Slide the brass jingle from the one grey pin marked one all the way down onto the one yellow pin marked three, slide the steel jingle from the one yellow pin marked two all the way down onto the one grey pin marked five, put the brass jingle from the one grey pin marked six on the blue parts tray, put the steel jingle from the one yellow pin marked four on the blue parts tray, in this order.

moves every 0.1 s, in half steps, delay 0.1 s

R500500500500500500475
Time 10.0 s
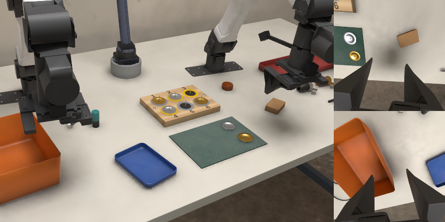C532 R446628429500600502592500538075 L583630487499600501592501539075

R506500506500496500500
R516498518499488498500
R528498535499480496500
R542498549496470495500
R551498557496464495500
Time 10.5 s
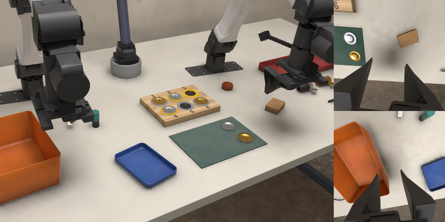C532 R450629434501600502588498547050 L583630487499600501592501538075

R554498560496462495500
R554498560498460494500
R554498562498460494500
R554498562496460495500
R555498564496460495500
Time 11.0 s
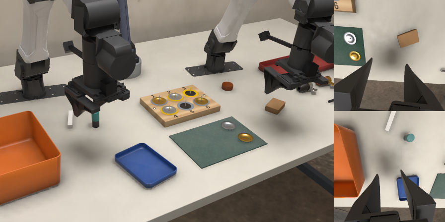C532 R464628449504600501568497573050 L583630487499600501592501539075

R555498564498460494500
R553498564499460496500
R553500564499460496500
R555502564499460496500
R554502562498460494500
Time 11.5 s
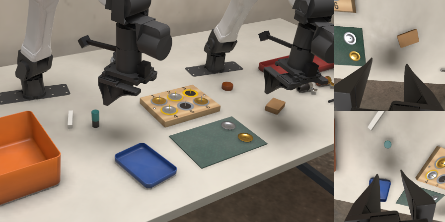C532 R478629465506600501540496592050 L583630487499600501592501538075

R554502562498460494500
R555502564499460496500
R555500564499460496500
R558502565499460496500
R556502566499460496500
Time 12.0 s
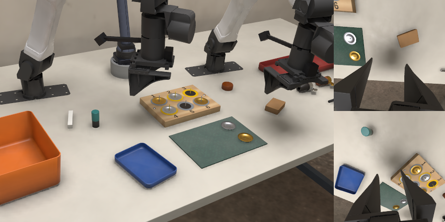C532 R491629481509600502507497600050 L583630487499600501592501538075

R555508564499460496500
R554516562498460494500
R546530556501460496500
R537546547499462498500
R523548532499470498500
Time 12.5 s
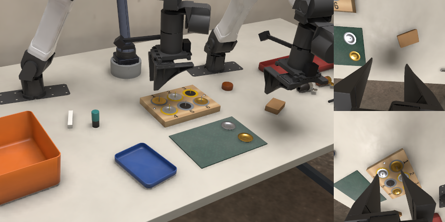C532 R503633495511599504474499597050 L583630487499600501592501538075

R510542518499478498500
R503528508500486500500
hold
R501508502
hold
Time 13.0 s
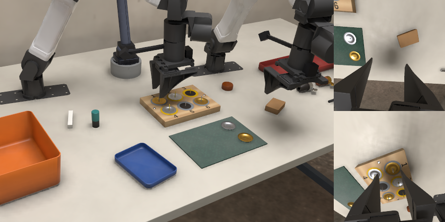C532 R505639498512599505461500592050 L583630487499600501592501538075

hold
R505506509503496495500
R511508520506492485500
R509520520506494485500
R506536513
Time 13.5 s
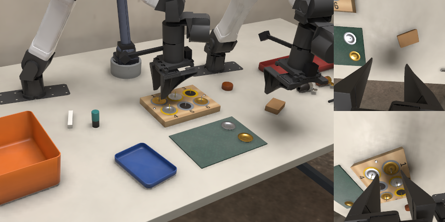C532 R506641500517598507459500591050 L583630487499600501592501539075

R504540505
R503532501
R501522502
R499516504501498502485
R501516502
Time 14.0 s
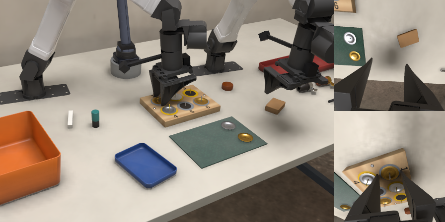C532 R507647501519598508459501591050 L583630487499600501592501539075

hold
R503516501500500500493
hold
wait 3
R502500499
R501482497
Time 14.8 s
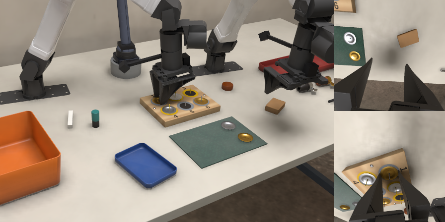C532 R507647501519598508459501591038 L583630487499600501592501538075

R503466501497498499500
R507456502
R523456511499500498500
R545462527500500500500
R568476545
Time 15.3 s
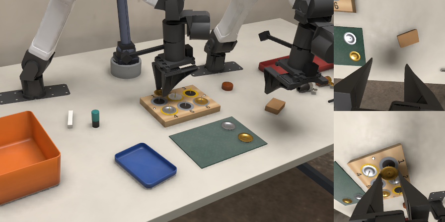C532 R509639502518598507459501591038 L583630487499600501592501538075

R577492552501500502500
R572502552
R563508544
R544514532
R526518521
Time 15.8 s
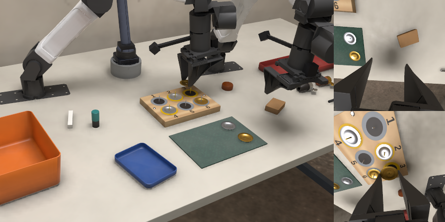C532 R527638514519598508458501591038 L583630487499600501592501539075

R509514509
hold
hold
hold
R499510498501504502500
R501518497503504501500
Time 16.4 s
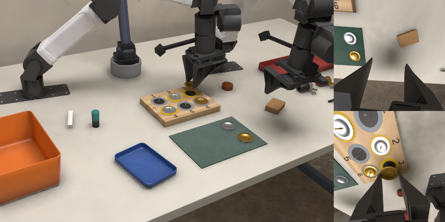C532 R530639515519598508459500591038 L583630487499600501592501538075

R500518500503502501500
R499516498
R499510498500502500500
hold
hold
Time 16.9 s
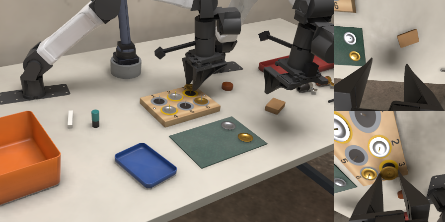C532 R530642515519598509460500591038 L583630487499600501592501538075

hold
R501514497
R503528497501500502500
R501530497
R501520497
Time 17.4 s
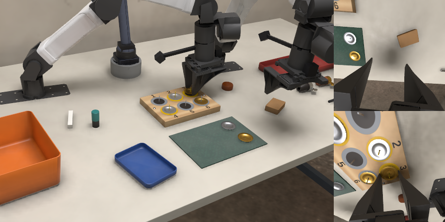C532 R530646515518598509460499591038 L583630487499600501592501538075

R501512497
hold
hold
R501512497498500501512
hold
hold
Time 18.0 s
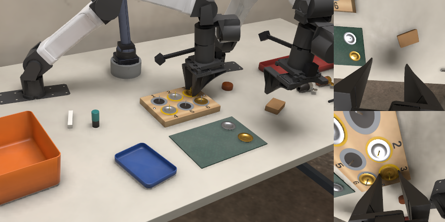C532 R530646516518598509460499591049 L583630487499600501592501538075

hold
R502512493
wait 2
R501498496
R496480495499500503500
R484454484497502505500
R473440475494500506500
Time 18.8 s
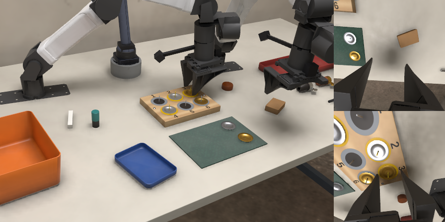C532 R529643515516598509460499592050 L583630487499600501592501538075

R454466463492500509500
R443500456493500511500
R453526465494500513500
R477534482496500508500
R494522494497500503500
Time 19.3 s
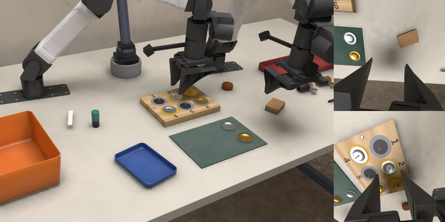C532 R518642508507600504460499592050 L583630487499600501592501538075

hold
R500502494
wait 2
R501506502499498498500
R501514504499496496500
R498522501
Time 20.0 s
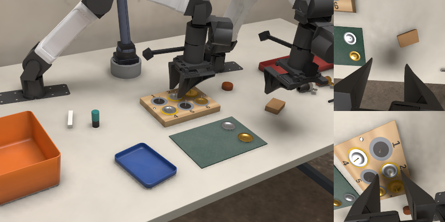C532 R518644508506600503460499592050 L583630487499600501592501539075

R499522503
R501514502
R501514502500498500484
hold
hold
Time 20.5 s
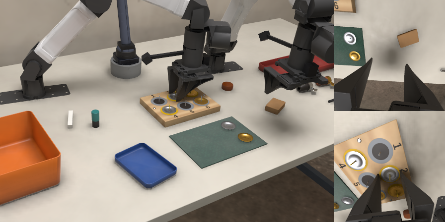C532 R517647508507600503459500591039 L583630487499600501592501538075

R503512501500500500493
hold
R503512501500498500504
R503512501
hold
hold
R503514501500500500500
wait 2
R500498500
R497482499
R501464502502498499500
R506450498
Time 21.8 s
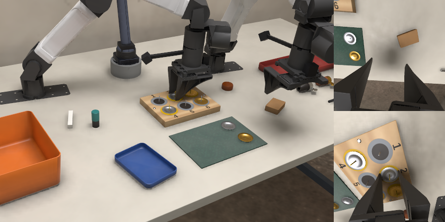C532 R517647508506600503459500591038 L583630487499600501592501538075

R515450480
R525464462499500498500
R533486447498502501500
R532504445
R521518457
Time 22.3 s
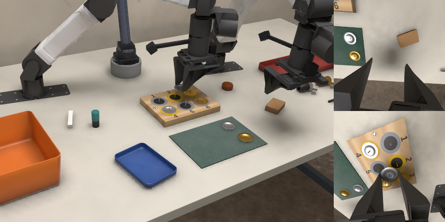C532 R522637501508600503459501591038 L583630487499600501592501539075

R511524475
R502516487499500503500
hold
hold
R496502501498498501500
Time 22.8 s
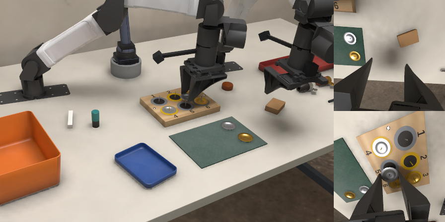C532 R525640495507600502460501592038 L583630487499600501592501538075

R495504504
R496508499
R499508503
R501502502
R501502502499498498500
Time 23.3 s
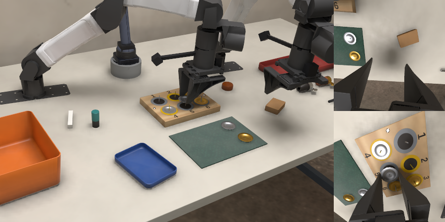C532 R524642496507600502459501591038 L583630487499600501592501538075

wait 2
R502506499
R504508499499498503500
hold
R506506500
hold
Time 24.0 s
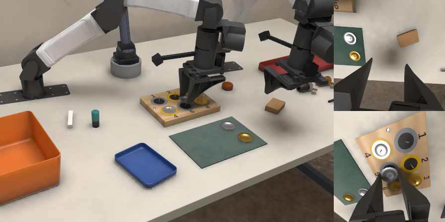C532 R524643496506600502459501591038 L583630487499600501592501538075

hold
hold
R503510501499500498500
R501518502
R499522503499500498500
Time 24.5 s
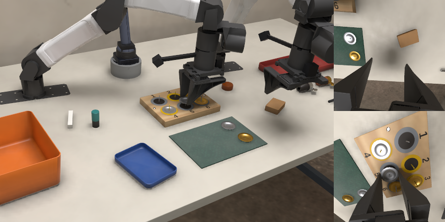C532 R525644496506600502459500591038 L583630487499600501592501539075

R501514502
hold
R500498500
hold
R501498504
R501498502499500498511
hold
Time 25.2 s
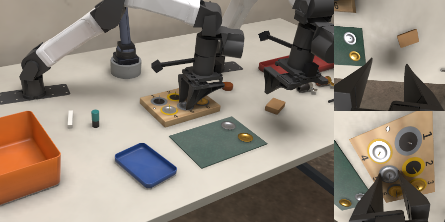C532 R524647496506600502459501591038 L583630487499600501592501539075

hold
hold
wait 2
R500488500500500500500
R500476500
R517454513504500492500
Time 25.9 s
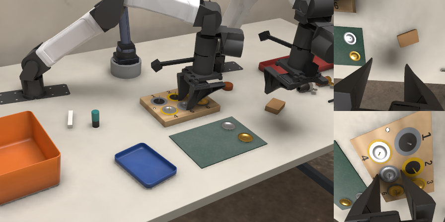C532 R524646496506600502459500591049 L583630487499600501592501538075

R535442524508500487500
R558464535509500482500
R568500545509498482500
R546530537509498489500
R516536518506500494500
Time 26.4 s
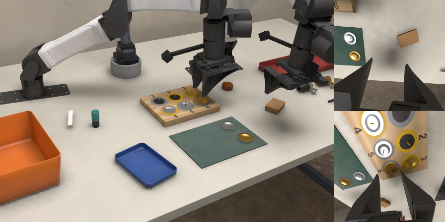C532 R537638503521597508459502591049 L583630487499600501592501538075

R504518507
hold
R503490501
hold
hold
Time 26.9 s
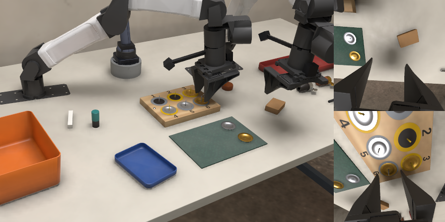C532 R537643504522597509459501591049 L583630487499600501592501538075

R504502499503502495500
R505510496
R504514499
R503514501
R503506501
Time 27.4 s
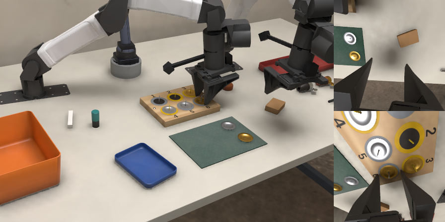C532 R537646503523597510459501591049 L583630487499600501592501538075

R502502499501500497485
hold
hold
R502502499502502499493
hold
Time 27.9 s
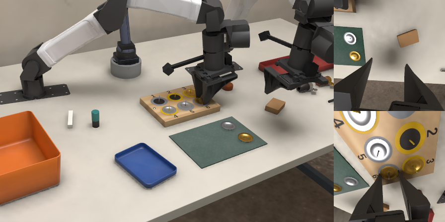C532 R537646503524597510459501591038 L583630487499600501592501538075

R503500501501500497504
hold
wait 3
R501492502
R498480501502500499500
R499466496
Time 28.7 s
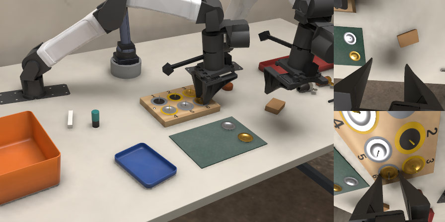C532 R537646504524596510459501591038 L583630487499600501592501538075

R499454496
R488444477500496500500
R476444453500494500500
R465462425498492501500
R456478405497490499500
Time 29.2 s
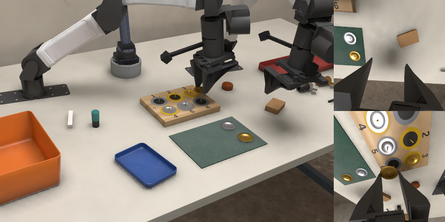C532 R535634497525596510457502590038 L583630487499600501592501539075

R451486396497490499500
R452488396497490497500
R452492396497488497500
R451496398497488499500
R452498394498490501500
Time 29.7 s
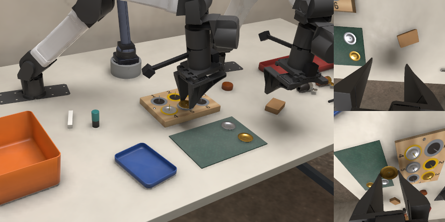C532 R523633471524597510449504586038 L583630487499600501592501538075

R452500396498490501500
R452498394498490501500
R452500394498490501500
R454506395498490501500
R454518399499490503500
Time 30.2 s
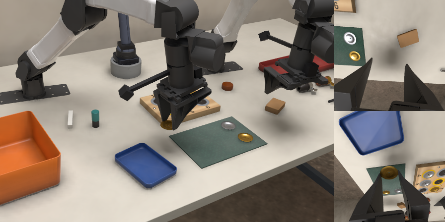C532 R511632443524597509442507581038 L583630487499600501592501539075

R459538410499492503500
R466552425499492503500
R477548451500494500500
R488534477499496498500
R493520492
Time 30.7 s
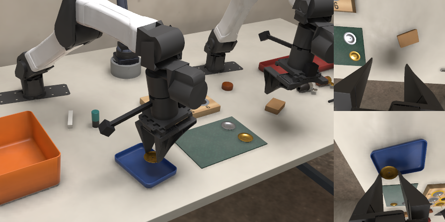C532 R503641425522597508437508577038 L583630487499600501592501538075

hold
hold
hold
R498516494497498499500
R493538492
R492544496498498501500
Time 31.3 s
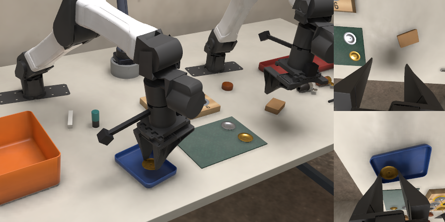C532 R502646424522597508436508577038 L583630487499600501592501539075

R497534497500500500500
R501514496
R501508496
hold
hold
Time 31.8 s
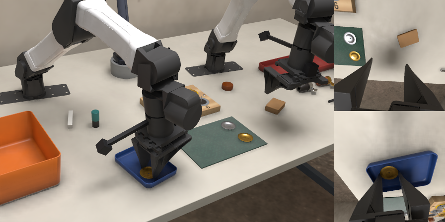C532 R501651425521597508436507577038 L583630487499600501592501539075

R501510496498500501510
R501510496498500501507
hold
hold
hold
hold
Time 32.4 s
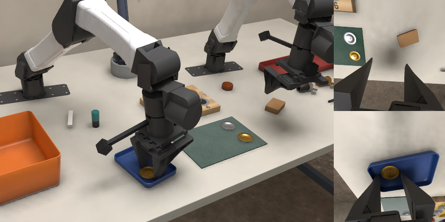C532 R501651424521597508436508576048 L583630487499600501592501538075

hold
hold
hold
R501490497500500500500
R503468501497500499504
R505446509497502503500
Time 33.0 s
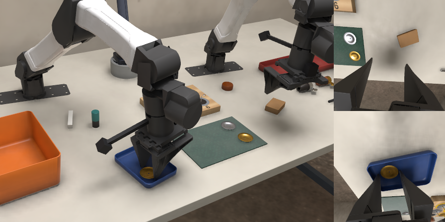C532 R501649425521597508436508576045 L583630487499600501592501538075

R505434521496506508500
R513424551496510508500
R515432577497512509500
R515454596495512510500
R520472603494512508500
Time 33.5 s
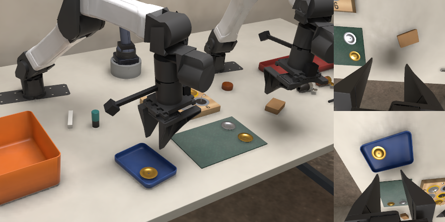C532 R504635436515599504441505580049 L583630487499600501592501539075

R517486608495512510500
R515492609495514510500
R513502609496514512500
R513506609496512512500
R517504608495512510500
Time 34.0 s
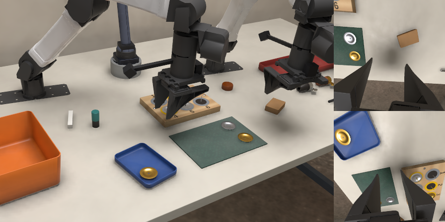C532 R508634464505600501449502586049 L583630487499600501592501539075

R519506607495512510500
R515526594496512512500
R513548578496510512500
R506552551497506509500
R500544525496504508500
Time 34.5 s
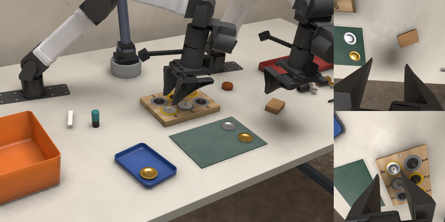C532 R513640487497600497458501591049 L583630487499600501592501539075

R499526509
R500514500498502501500
hold
hold
R499510496500502500500
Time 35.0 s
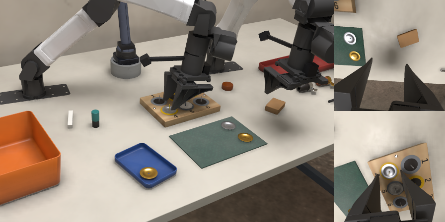C532 R513644489495600496459501591049 L583630487499600501592501538075

R499518490499504498500
R497526492
R499526496498502501500
R500516500
R499514498
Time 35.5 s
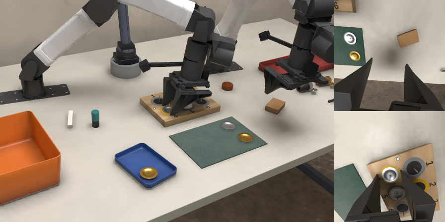C532 R512648488495600496459502591049 L583630487499600501592501538075

R499514498500502500485
hold
hold
R501514496500502500493
R501514497
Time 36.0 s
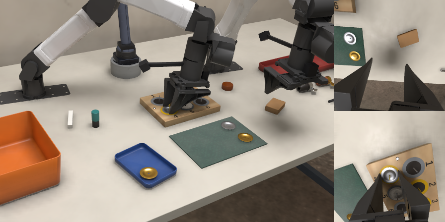C532 R512648488494600496460501591038 L583630487499600501592501538075

R502514499499502498504
hold
R501514496
R501514497501502502500
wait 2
R503494497499502498500
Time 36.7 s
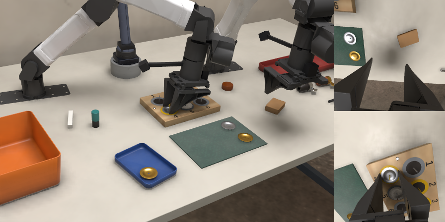C532 R512648488495600496460501592038 L583630487499600501592501538075

R503476495
R503464495499502498500
R502456493
R497450478499498496500
R490446457497492497500
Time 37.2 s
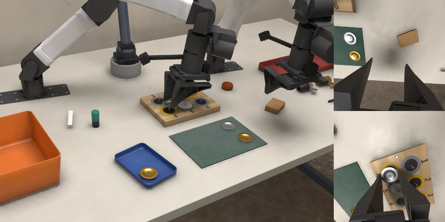C532 R512641487495600496460501592038 L583630487499600501592501538075

R480456429496490499500
R474470410496488499500
R469482401496488499500
R466488399496486499500
R466492399496486499500
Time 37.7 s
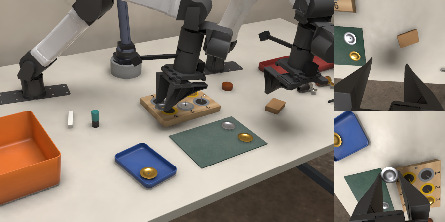C532 R506635468496600493452504587038 L583630487499600501592501539075

R466498398496486499500
R464510400496488501500
R464524406498488501500
R471538421498488501500
R478552442498490501500
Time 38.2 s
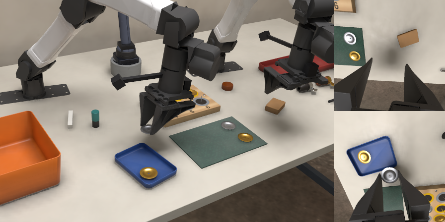C532 R498638444497599490442506581038 L583630487499600501592501538075

R487550466498492501500
R493540485
R496524495499498503500
R499512498
hold
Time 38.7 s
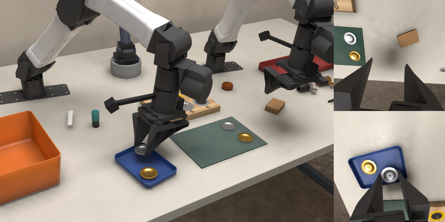C532 R496646438497599489439507579038 L583630487499600501592501539075

hold
R497522499501498502500
R496538499
R496542501
R497532499
R497518497
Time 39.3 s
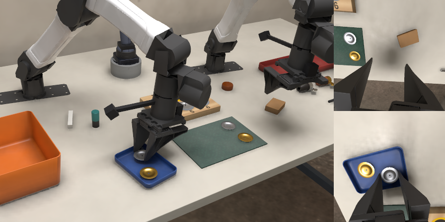C532 R496651438497599489438506578038 L583630487499600501592501539075

R499512498
hold
hold
R497512499500498500510
R499512498500498500507
hold
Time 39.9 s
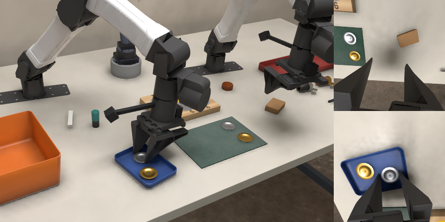C532 R496652438498599489438507578048 L583630487499600501592501539075

hold
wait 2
R500494500
R501474502500500500500
R502452499499500498500
R501434502501500497529
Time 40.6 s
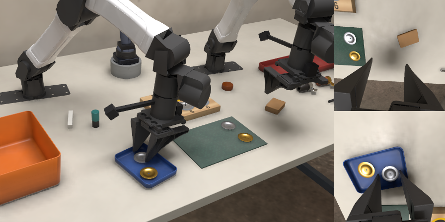C532 R496649438497599489437507578045 L583630487499600501592501538075

R498412507
R494404515499498498500
R485412518
R482430521
R483452518
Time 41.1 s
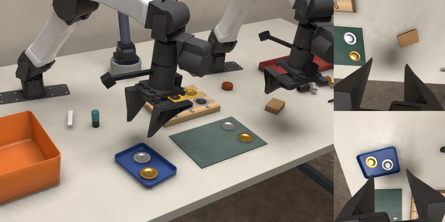C532 R493630441497599489437506577074 L583630487499600501592501539075

R489468512
R496480506
hold
hold
hold
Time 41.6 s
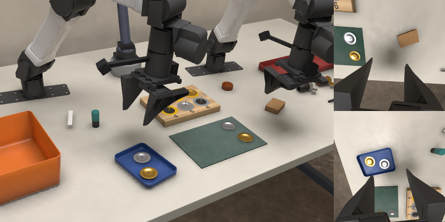C532 R491626442496599490437506577074 L583630487499600501592501538075

hold
hold
hold
hold
hold
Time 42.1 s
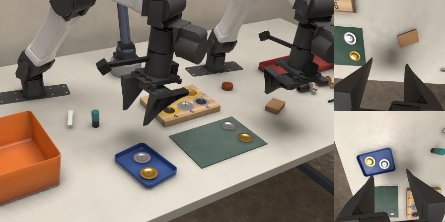C532 R491626442497599490437506577074 L583630487499600501592501539075

hold
hold
hold
hold
hold
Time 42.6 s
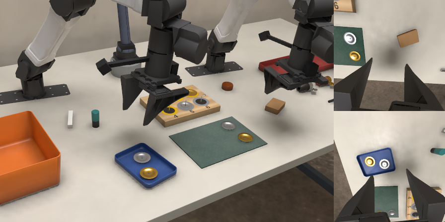C532 R491626442497599490437506577074 L583630487499600501592501539075

done
